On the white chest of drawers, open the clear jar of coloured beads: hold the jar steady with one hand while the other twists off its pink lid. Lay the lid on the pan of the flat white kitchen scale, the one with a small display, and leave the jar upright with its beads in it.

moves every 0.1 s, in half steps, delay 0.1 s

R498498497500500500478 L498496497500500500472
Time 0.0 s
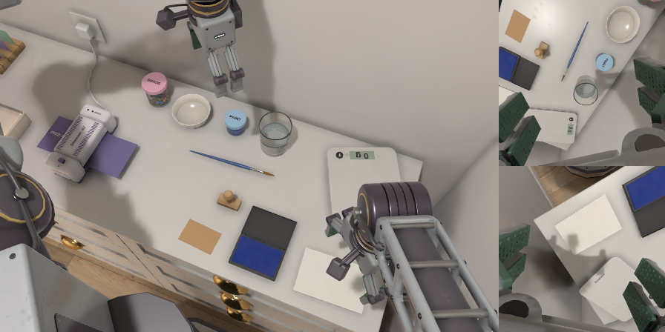C562 R545683300499600500462499592112e542579209 L486656382501600500461500592112e385604372

R488498510501506497500 L487506506500502500500
R471500528503514493500 L470520519499504503500
R457502541510528496500 L450536534499514503500
R451506550517542504500 L435550546498528504500
R451508553525548513500e488504522 L424558553498536504500
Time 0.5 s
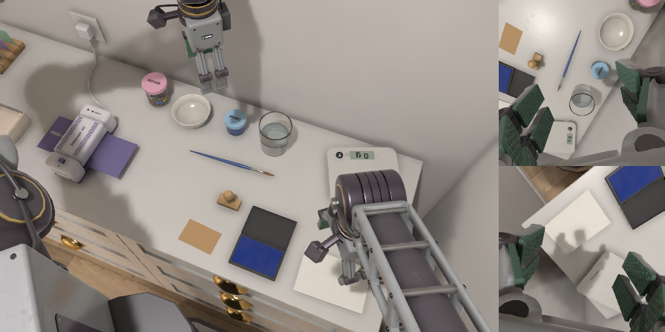C562 R537685309501600506482494598090e538578216 L476664390498600499472501596084e379597367

R452510554531550518500e492504514 L421562555498540501500
R453512553532550525500 L418564554498544501500
R457512551533548529500 L417564555498544501500
R461514551533546533500 L418564554499546498500
R465516549532544536500 L418562557502548496500
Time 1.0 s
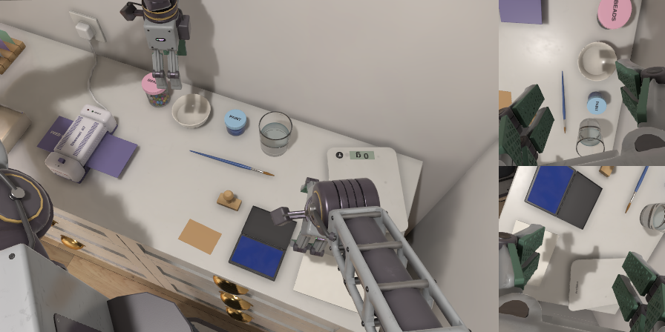C562 R525689325488592536531469590090e538581218 L455683406498600497512503599084e373593361

R467516545534544538500 L421560555504546495500
R470514543533542541500 L431558551502540496500
R474510538532542539500 L448554545503530498500
R478510533532544539500 L469550536502516499500
R479506530532542536500 L487542527
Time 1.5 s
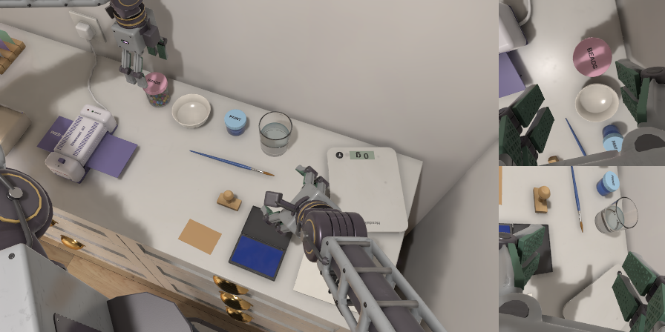C562 R518693336480574565570465562090e541588219 L439698419500600499542501591084e371594360

R483502525532542532500 L498532520
R483498522531542530500e489520528 L504518510503500501500
R486494519532540527500e511546514 L501504502
R489494516533542526500e527572504
R491494515533544526500e523582509
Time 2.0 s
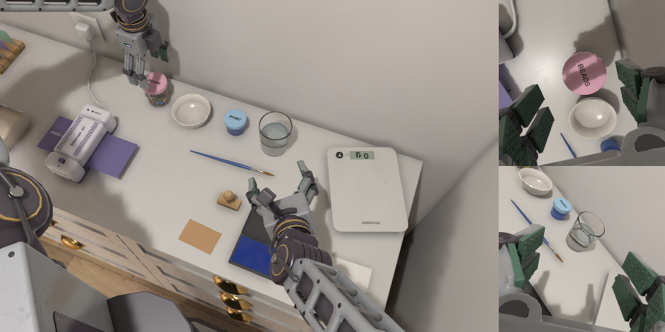C562 R514693344493546589595477519090e540593224 L439705424500600500543500590084e374598364

R488496519532544527500e508582521
R488496522529540524500
R487502527525530517500e494582525
R488508534516520511500e496588517
R495514534509510506500e498582508 Le502506503
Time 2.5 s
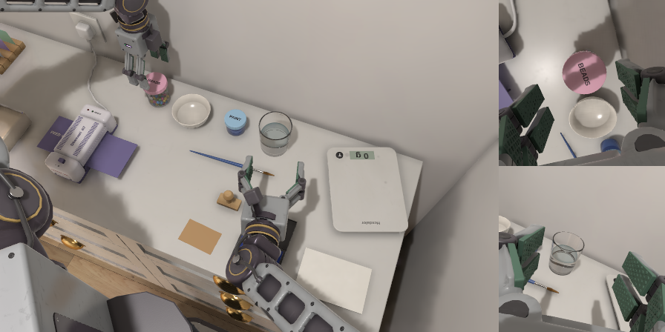C562 R512694350519523595598498481090e542614228 L439705424500600500543500591084e374598364

R501518528e498570501
R504510517502500499500e499544498
R500502504
hold
hold
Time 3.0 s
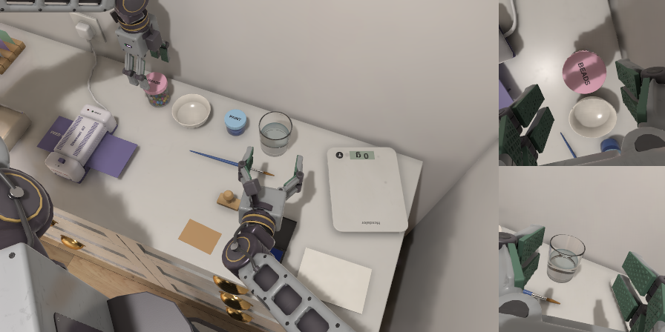C562 R512697356521521595598500478090e542628229 L439705424500600500543500591084e374598364

hold
L501496497
hold
R500494496 L500494496
L500492496
hold
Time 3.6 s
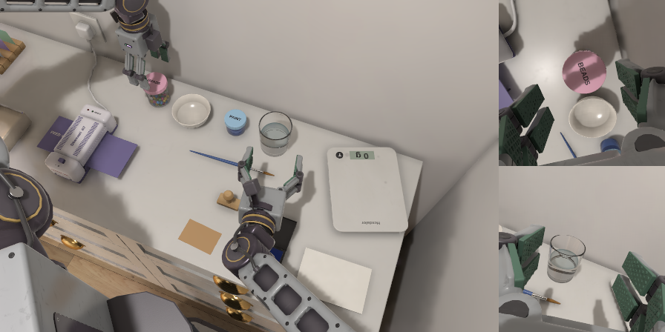C562 R512697356521521595598500478090e543628229 L439704423500600500542500591084e374598363

R500496496
hold
L499500498
L497520502
L494544506
L496554505
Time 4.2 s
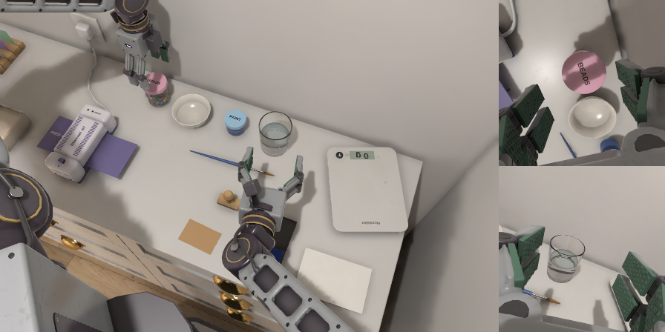C562 R512697356521521595598500478090e543628229 L439706424500600500543500591084e374599364

L498548504
L498532501
L498516497500500500460
L498504497500500500460
L499498498502500499460
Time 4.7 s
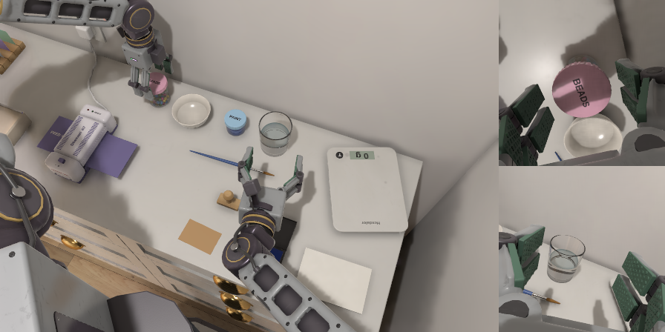C562 R512697356521521595598500478090e543628228 L438718425500600499542501591073e378603368

L499496498502500499460
L499494498500500500490
L499476498501500502490
L501450497501500502490
L500420496500500500500
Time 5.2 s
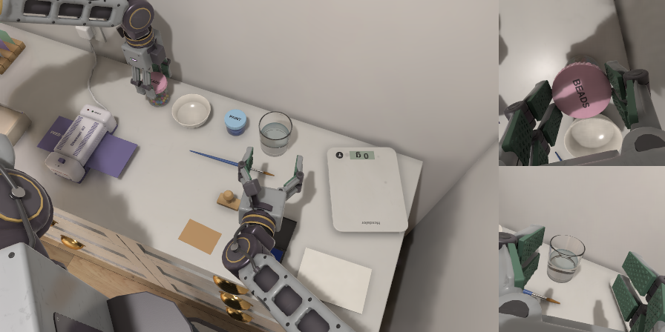C562 R512697356521521595598500478090e543628229 L438715425500600500543500591063e377601366

L503398493
L523390483
L545398469
L566430458500508500500
L577466453500520500500
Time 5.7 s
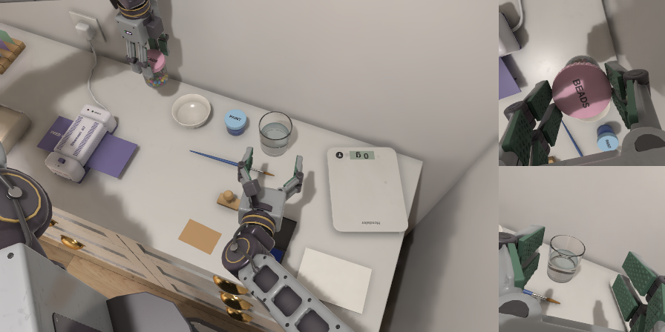C562 R512697356521521595598500478090e543628228 L445690421500600500543500590063e373595362

L574490453499536498500
L566496458499552498500
L565496456499564498500
L572496452500572500500
L575496450500576500500
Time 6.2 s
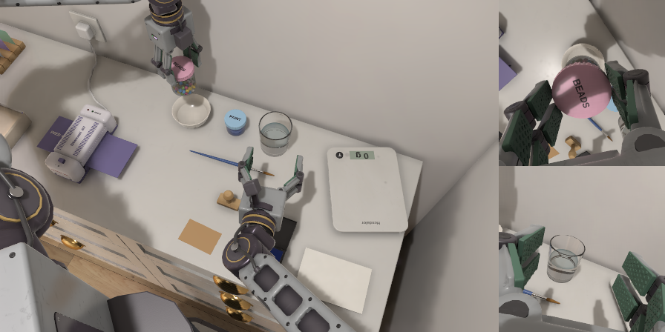C562 R512697356521521595598500478090e543628229 L462688410500600500574500567063e377600366

L575496450497576499500
L574496453499576498500
L574498453499576498500
L573498451499578498500
L573496451500578500500
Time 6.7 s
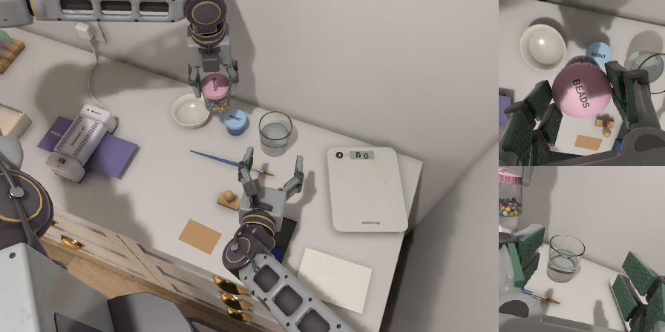C562 R512697356521521595598500478090e543628229 L483688397500600500600500501063e387611374

L575496450500578500500
L575498450499576498500
L572498452499574498500
L566496455500568500500
L558496461500554500500e565546509
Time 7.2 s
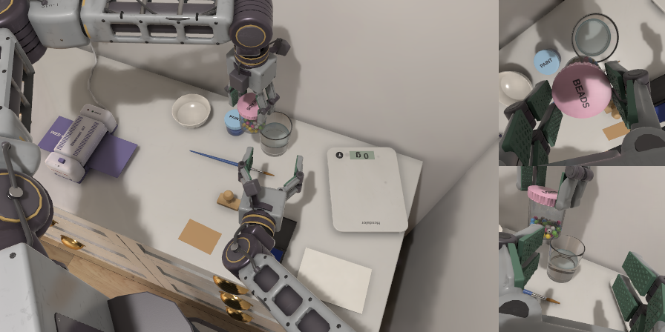C562 R512697356521521595598500478090e543628229 L503688384500600499575500434063e403629380

L551496465499540498500
L541496472501524497500
L527498478502510499500
L513496487
hold
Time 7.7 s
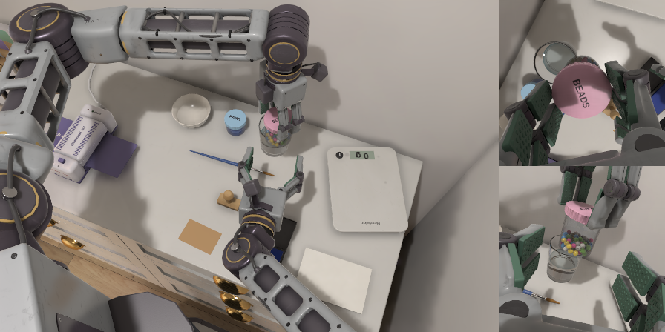C562 R512697356521521595598500478090e543628229 L516688376500600500549500413063e416638381

L499496498500500500500
hold
hold
R503508519500500500492e494540502
R507518545e486574504
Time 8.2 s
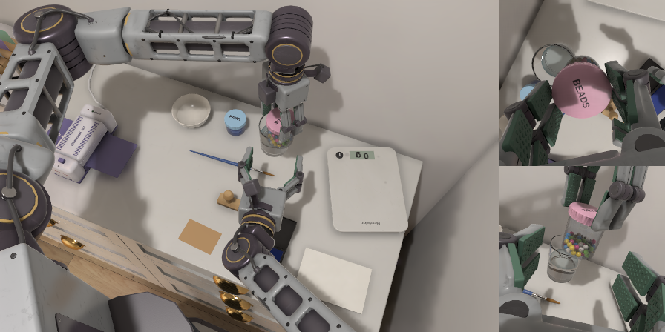C562 R512697356521521595598500478090e542631229 L517688376500600500549500413063e416638381

R511520559e476578511
R512518564503500501500e467566519
R509508556e467550519
R506502543e470536519
R504496528e478522514
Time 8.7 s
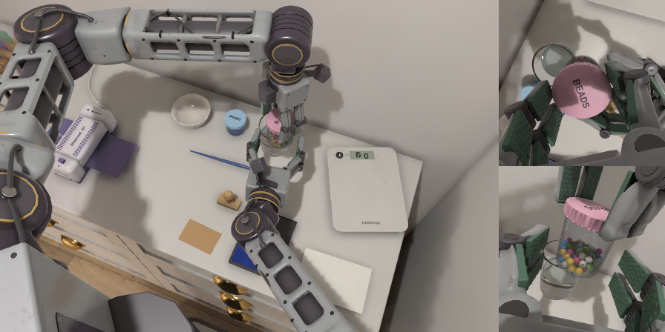C562 R516702371522520596598500478082e537645232 L517688376500600500549500413063e416638381

R501496513e485516507
R500496504e492512503
Re495506503
hold
R498496497500500500460
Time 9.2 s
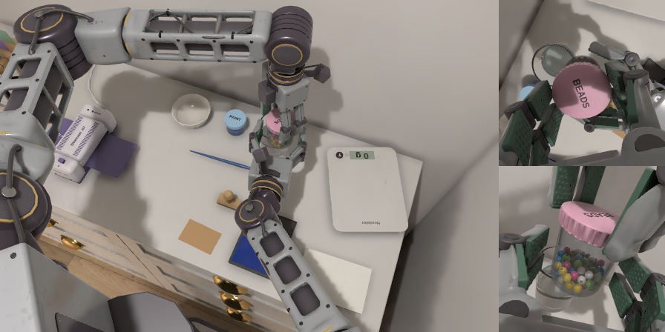C562 R517702375521520596598500478082e534648233 L516688375500600500549500413063e416638381

R498496497500500500460
R498496497500500500460
R499496498500500500460
R499496498500500500490
R499496498500500500490
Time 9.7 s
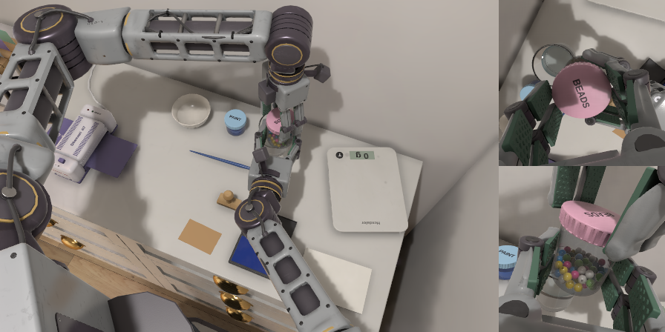C562 R517702376521521595598500478059e534648233 L517688376500600500549500413063e416638381

R499496498500500500490 L498496497500496500500
L498496497500480500500
L500496496500458500500
L500496496500434500500
L500496496500420500500
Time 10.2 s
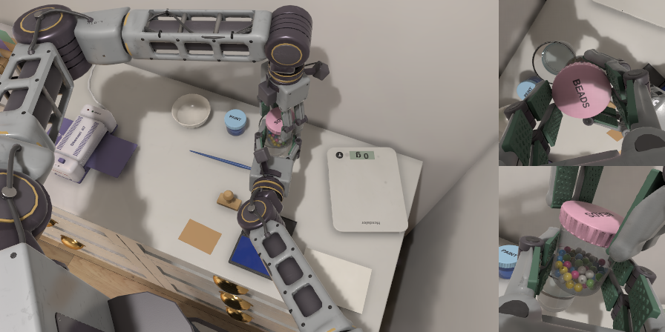C562 R516702375519521596598500481059e535648233 L516688376500600500564500423063e416638381

L498496497500414500500
R499496498500504500500 L498496497502416499500
L498496497502418499500
L498496497502418499500
L498496497502420499500
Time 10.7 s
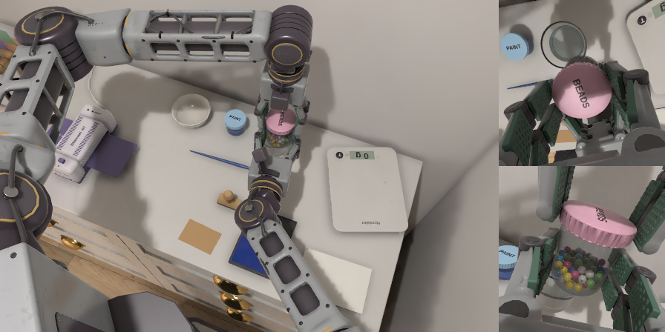C562 R516702376521520596598500479059e534648233 L516688376500600500599500483063e416639381

L499496498503420501500
L499496498503420501500
L498496497502420499500
L498496497502420499500
L498496497503420501500e503498501
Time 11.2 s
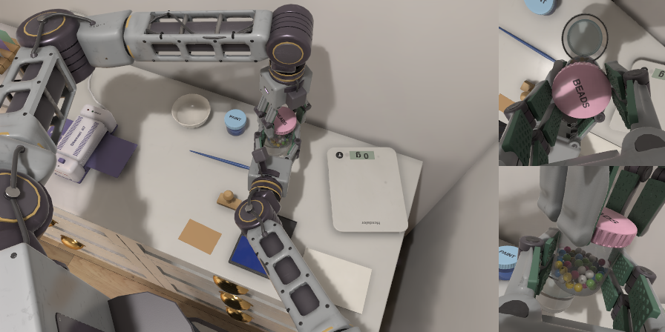C562 R516702376521520596598500479059e534648233 L517688376500600499583500555063e417640380

L498496497503420501500
L498496497503420501500
L498496497503420501500
L498496497503420501500
L496496498503420501500
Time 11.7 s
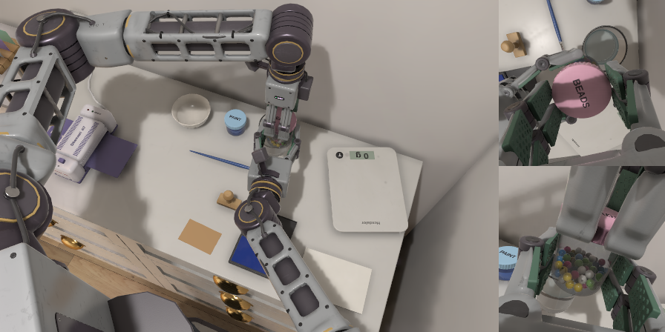C562 R516702376521519596598500479059e534649233 L517687376500600499523501597063e417640380

L496496498503420501500
L498496497504418502500
L497496495504420502500
L497496495504420502500
L497496495503420501500
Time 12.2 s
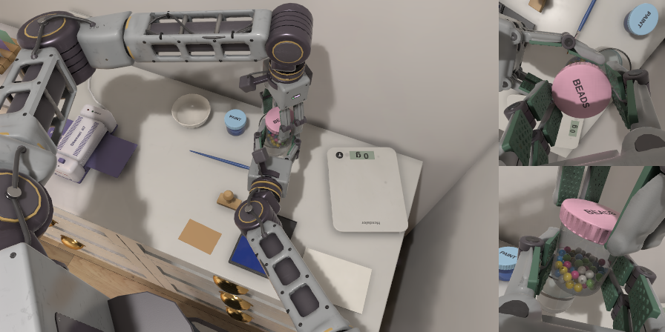C562 R516702375521519596598501479059e534649233 L517687376501600499443501582063e417641380

L497496495501420502500
L495496496502420503500e507502500
L497496495502420503500
L497496495502420503500
L497496495502420503500
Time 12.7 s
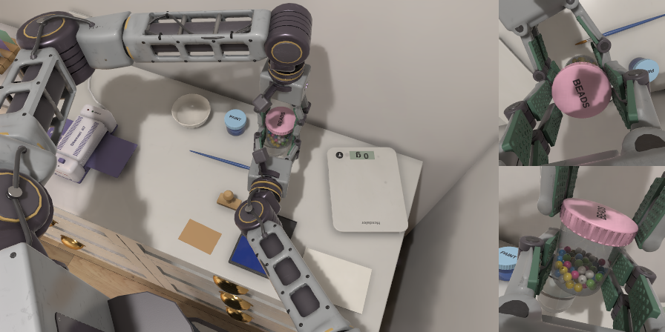C562 R516702375521520596598501479059e534649233 L517687376501600500402501520063e417641380

L497496495501420502500
L497496495501420502500
L497496495499420503500
L497496495500420504500
L497494495500428504500
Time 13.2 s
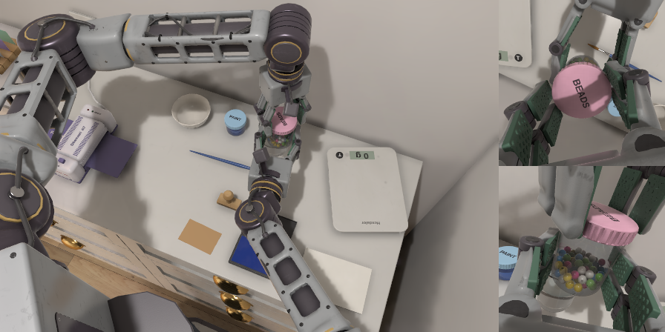C562 R516702375521520596598501478059e534648233 L517687376501600500415501448063e417643380

L498490494501456502500
L498488494500486500500
hold
hold
L500490496
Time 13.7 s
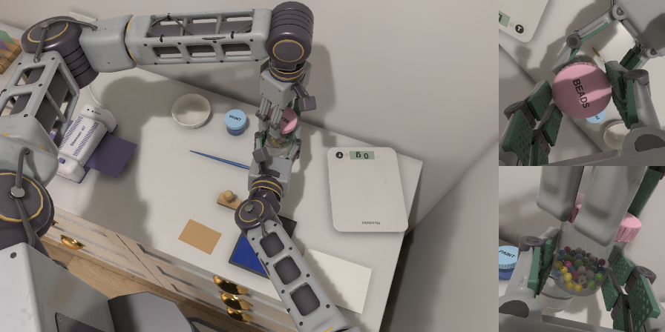C562 R516702375521520596598500478059e534648233 L517686376500600500432500426063e417643380

L505472492
L516452488e527500502
L531456478493510504500
L542472469488520508500
L543488468486538509500e569506497
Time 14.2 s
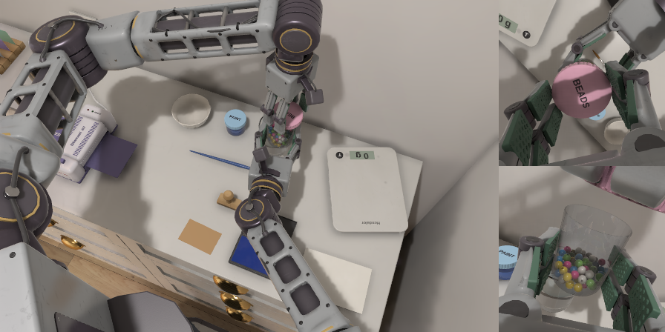C562 R517702376521521596598500478059e534648233 L520679373499600498430497428063e423644380

L539494473485554507500e560476502
L532496480485562507500e555470501
L530496481485566507500e559478496
L531496482488566508500e562474494
L533498484488566508500e564464493
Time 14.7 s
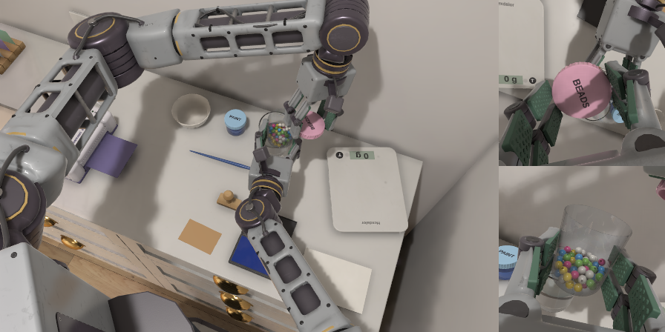C562 R517702376521521596598500478059e534648233 L531678367485598488404482477063e443639379

L534496486488566508500e565458490
L535496487489566509500e569454485
L539496487489566509500e570452479
L543496485487566506500e574454474
L549504481485566502500e571466469
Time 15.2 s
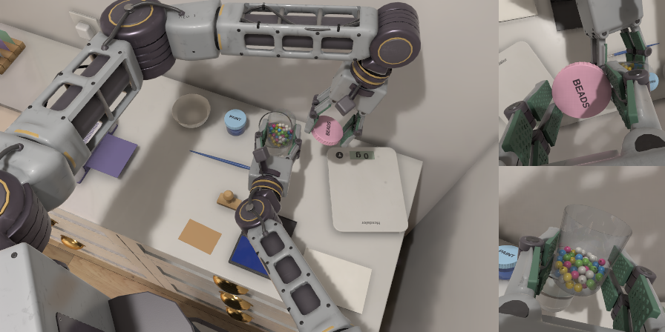C562 R517702376521521596598500478059e534648233 L542679364469595492412474539063e461626374

L554514477486566500500e567490464
L555534475486566492500e553510468
L554548473485564484500e542518476
L547560473487562475500e517526489
L544564472488562470500
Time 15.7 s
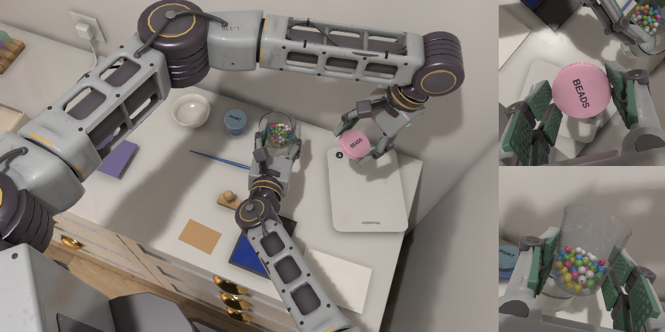C562 R517703376521521596598500478059e534648234 L556687358472596499451487586063e472627367

L539568473491562468500
L535566473492560469500
L528564477494558473500
L520564483496554479500
L509568487499542487500
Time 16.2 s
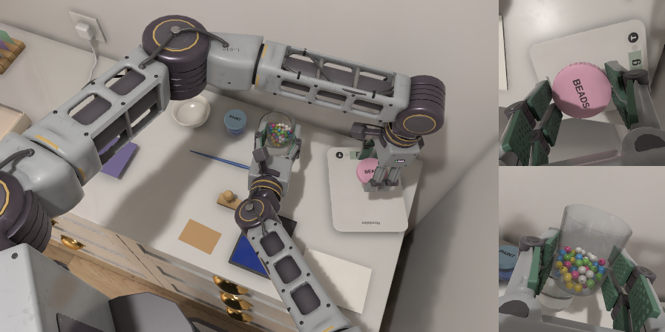C562 R517702376521521596598500478059e534648233 L566706352496600500504500600063e470635368

L503574493500528496500
L500570496499514498500
L498558497
L496540498502500499500
L498522497
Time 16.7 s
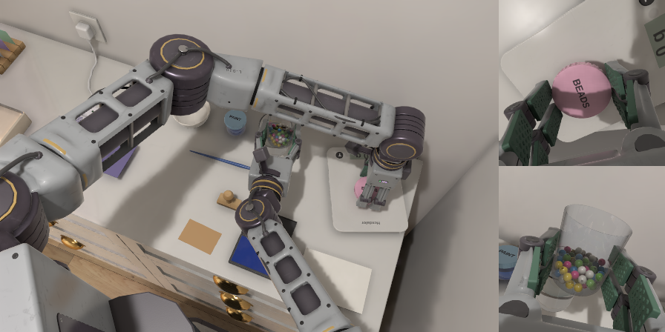C562 R517702376521521595598500478059e534648233 L567723351500600500522500598063e470642366

L498508497
hold
hold
L499496498
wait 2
L498496497
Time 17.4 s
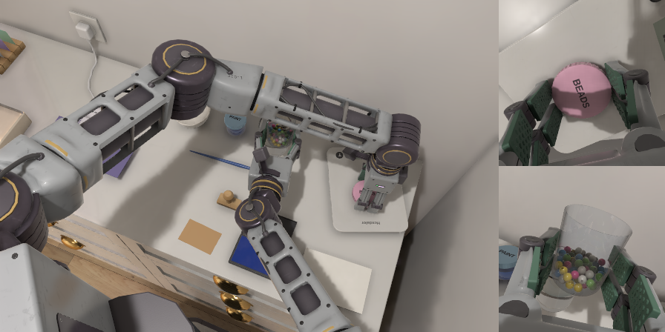C562 R517702376521521596598500478059e534648233 L567727351500600500522500598063e471644365

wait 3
L499502498
L499506498
L498508497
L498508497
L496508498
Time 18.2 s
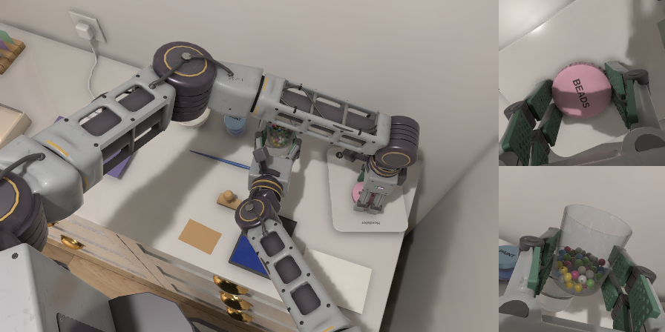C562 R517702376521521596598500478059e534648233 L567728351500600500522500598063e471644365

L498496497
hold
L499496498
hold
hold
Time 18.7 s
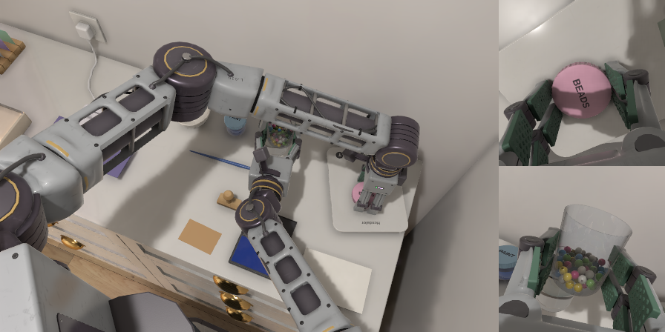C562 R517702376521521596598500478059e534648233 L567728351500600500522500598063e471645365

hold
L498496497500500500521
hold
hold
hold
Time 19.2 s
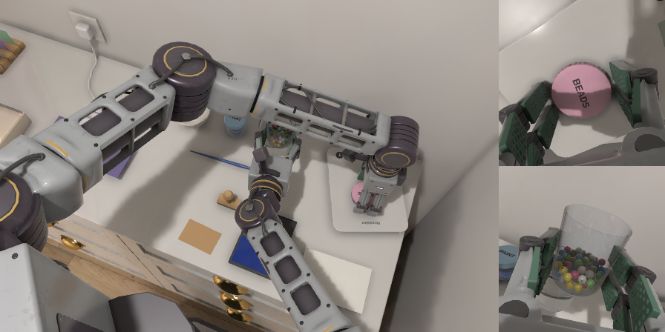C562 R517702376521521596598500478059e534648233 L567728351500600500522500598085e471645365

hold
hold
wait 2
L499472498
L497446499500502500500
L493432500500508500500
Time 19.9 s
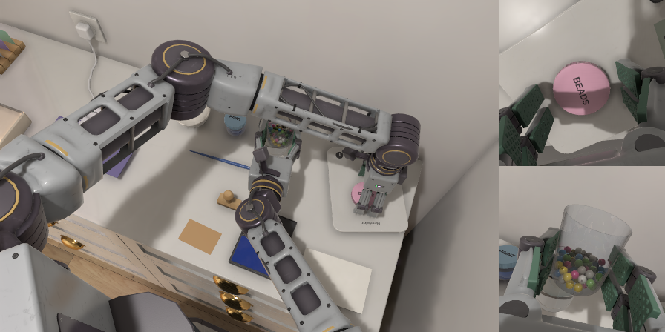C562 R517702376521521596598500478059e534648233 L567723351500600500523500597084e470643366

L485434502498518501500
L478446507496534500500
L475458509496548500500
L472462508497560502500e478480514
L475460509497566499500e483478513
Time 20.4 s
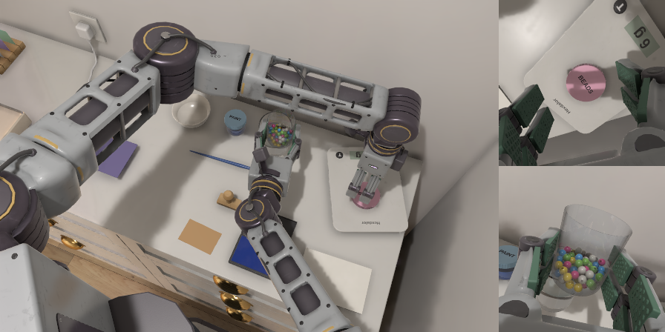C562 R517702376521521596598500478059e534648233 L561710353499600498556502583084e463637371

L479456508497566499500
L481456507496566500500
L485452507496566498500
L485452510496566498500
L475454513499566498500
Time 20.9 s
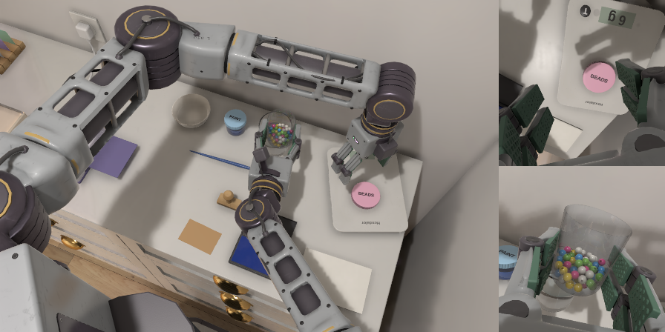C562 R517702376521521596598500478059e534648233 L557700356500600496592502540084e459633374

L469456518499566498500e474480512
L457462522499566498500e466478514
L453468523501566497500
L450470522501566497500
L451466519501566497500
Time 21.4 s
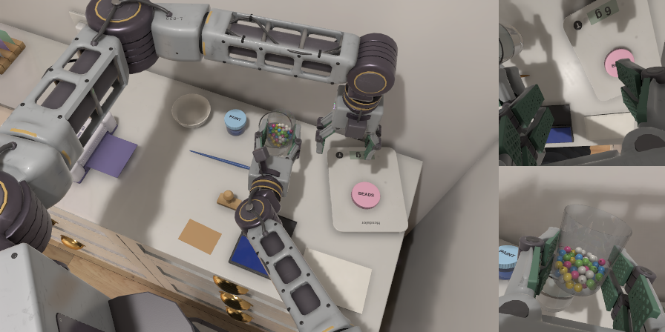C562 R516702376521521596598500478059e534648233 L547690362500600496598500478084e449629378

L453460516502566499500
L454454513504566500500
L454454513504564500500
L451460517502560499500
L445472521500548500500
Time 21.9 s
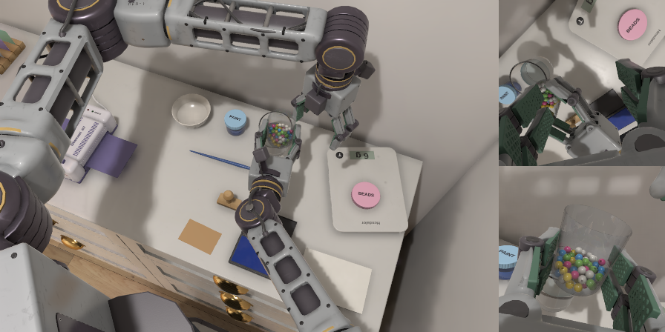C562 R517702376521521596598500478059e534648233 L533679368501600500563499422084e433625382

L435486525501536502500
L433508528501520502500
L436528526
L459540517
L483542506
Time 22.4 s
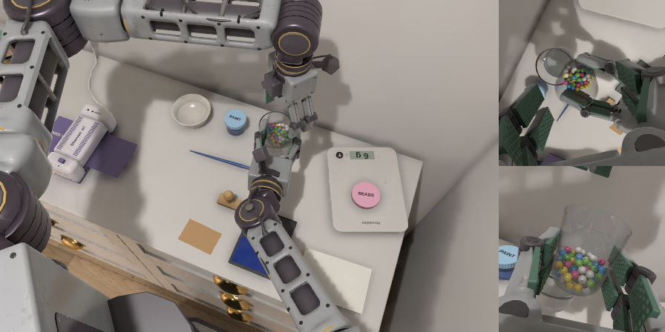C562 R516702376521521596598500478059e534648233 L517683375501600500549500413084e417625382

L494530499
L498518497500500500460
L498504497500500500460
L498498497500500500460
L499496498500500500460
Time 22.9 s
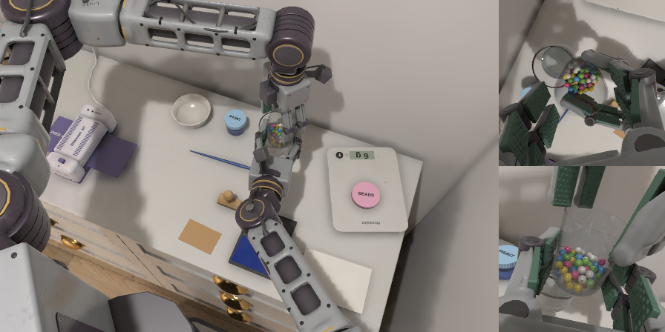C562 R517702376521521596598500478059e534648233 L517688375500600500549500413061e417626382

L500496496500500500490
L501496497500500500490
L500498496500500500490
hold
hold
hold
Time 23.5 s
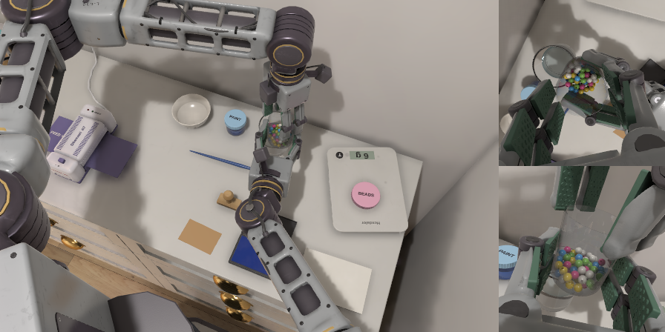C562 R517702375521521595598501478059e534648233 L517688376500600500549500413058e417626382

hold
R499496498500500500540
R499496498500500500540
R499496498500500500540
R500496496500500500540 L499496498
R500496496500500500527
hold
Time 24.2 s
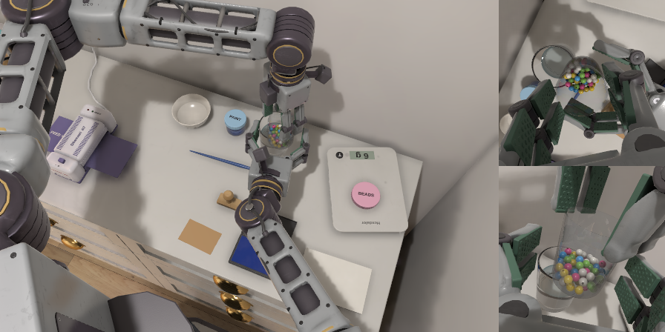C562 R516702376521521595598501478112e534648233 L517689376500600500549500413058e417626382

hold
hold
R497496488
R494494473
R490492454 L488492503502496499500
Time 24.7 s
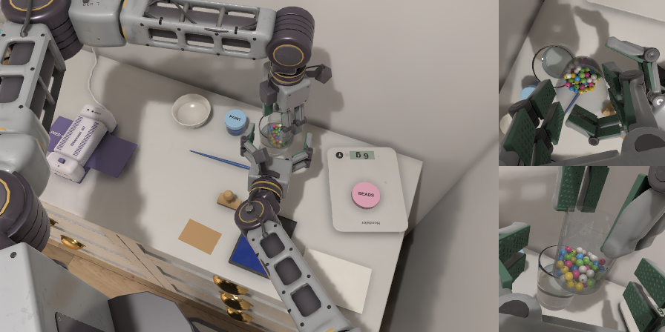C562 R516702373521521595598501478112e536648232 L517689376500600500549500413058e417626382

R489490441 L467490516502488499500
R485488436 L451490527500476500500
R486488440 L442492532500460500500
R489490450 L437494535500446500500
R493492459 L430496540500434500500
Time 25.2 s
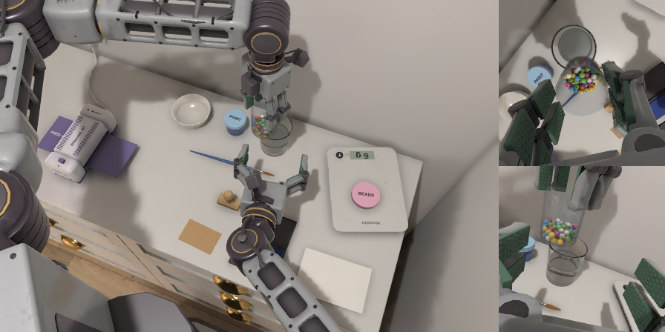C562 R513700358521521595598501478112e544645222 L504687383500600500572500431058e404624380

R494492473 L427496542501428502500
R498494485 L424496544501426502500
L424496544503424501500
R499498498 L425496543503426501500e447494479
L424494541501426502500e450498477
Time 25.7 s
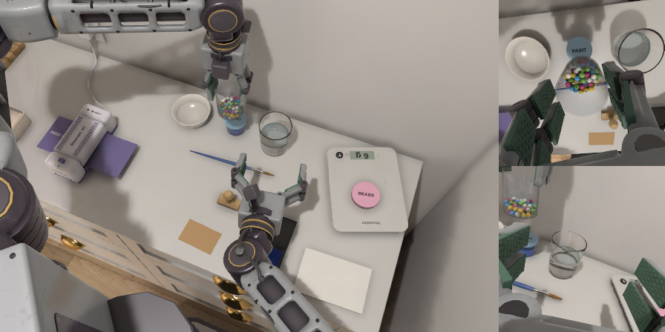C562 R512700355521521595598501478112e545645220 L484688396500600501600500494058e387621375

Re497496507 L424494541500426500500e453498475
L425494543502424499500e456494476
L425496543503424501500e458494475
L424498541501428502500
L426496540501428502500
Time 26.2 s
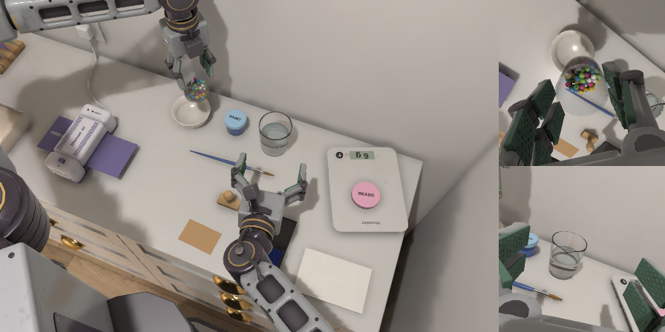C562 R512700355521521595598501478112e545644220 L466688408500600500583500556058e376620369

L432494538500434500500
L439494534500444500500
L435502536503460501500
L424516544503478501500e480504484
L424544541500490500500
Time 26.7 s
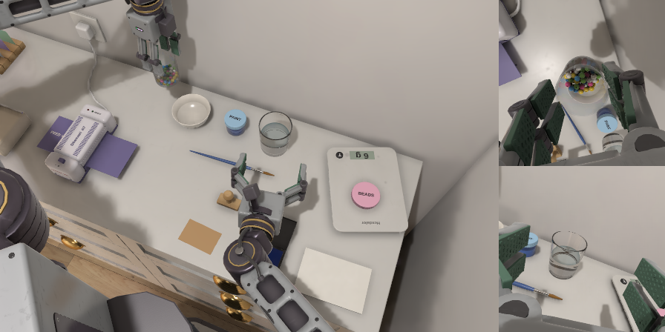C562 R512700355521521595598501478112e545644220 L446689421500600500545500590058e366618361

L444578528
L469596515
L490590504
L501572497
L500554496
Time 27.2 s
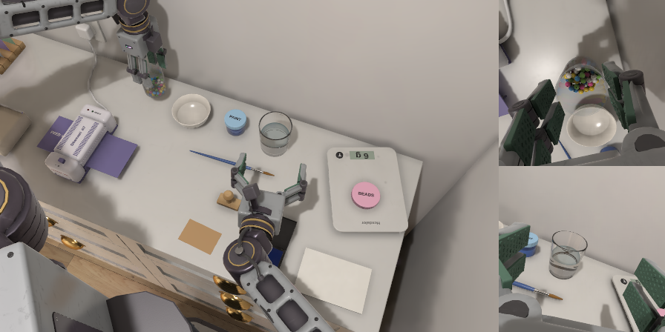C562 R512700355521521595598501478112e545644220 L438711426500600499543501590057e367618362

L500534496
L498518497
L499508498
L501500497
L501498497502500499526
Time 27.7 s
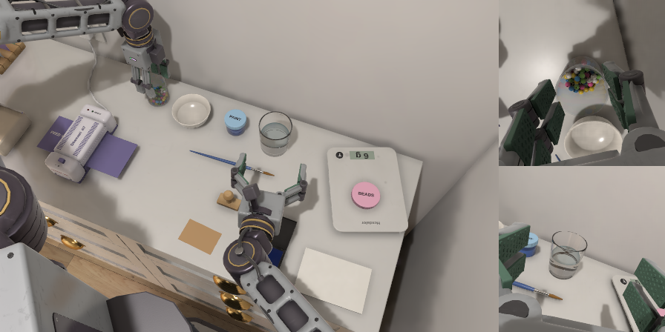C562 R512699355521521595598501478112e545644220 L438718426500600500543501590057e370619365

hold
L501498497500500500500
hold
hold
hold
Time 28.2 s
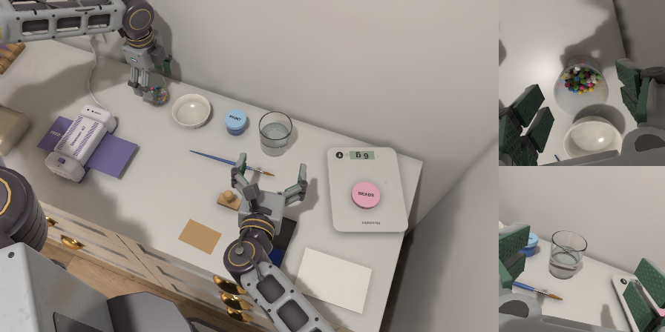C562 R512700355521521595598501478112e545644220 L438719426500600500543500590084e370619365

L499484498e501510502
L498466497
L496446490
L494432483
L490432473
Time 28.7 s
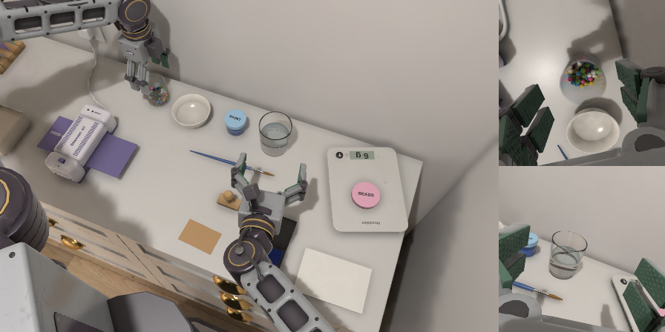C562 R512700355521521595598501478112e545644220 L438711425500600500543500590084e367619363

L486444466
L485458465500500500528
L487470468
L492480477
hold
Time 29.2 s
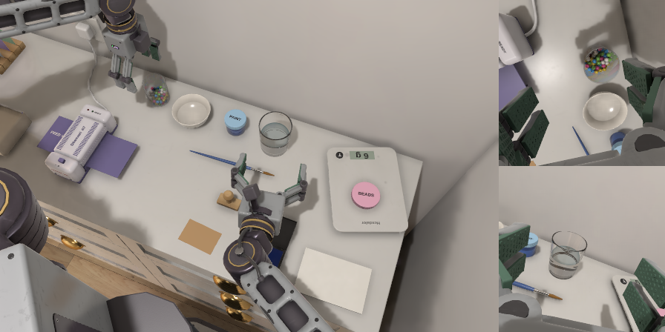C562 R512700355521521595598501478112e545645220 L435699417500600501543499590104e360616355

hold
hold
hold
hold
hold
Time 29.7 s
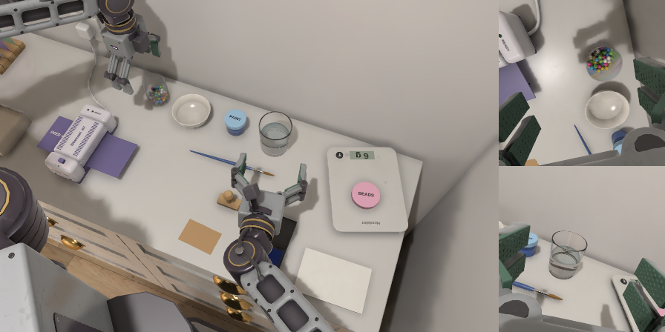C562 R512700355521521595598501478112e545645220 L434699416500600500543500590112e359616355

hold
hold
hold
hold
hold
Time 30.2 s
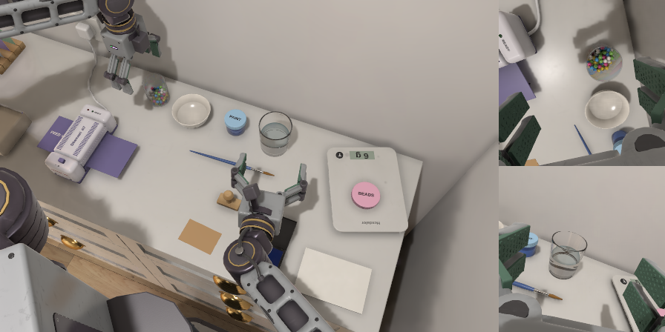C562 R512700355521521595598501478112e545644220 L434699416500600500543500590112e359616355

done
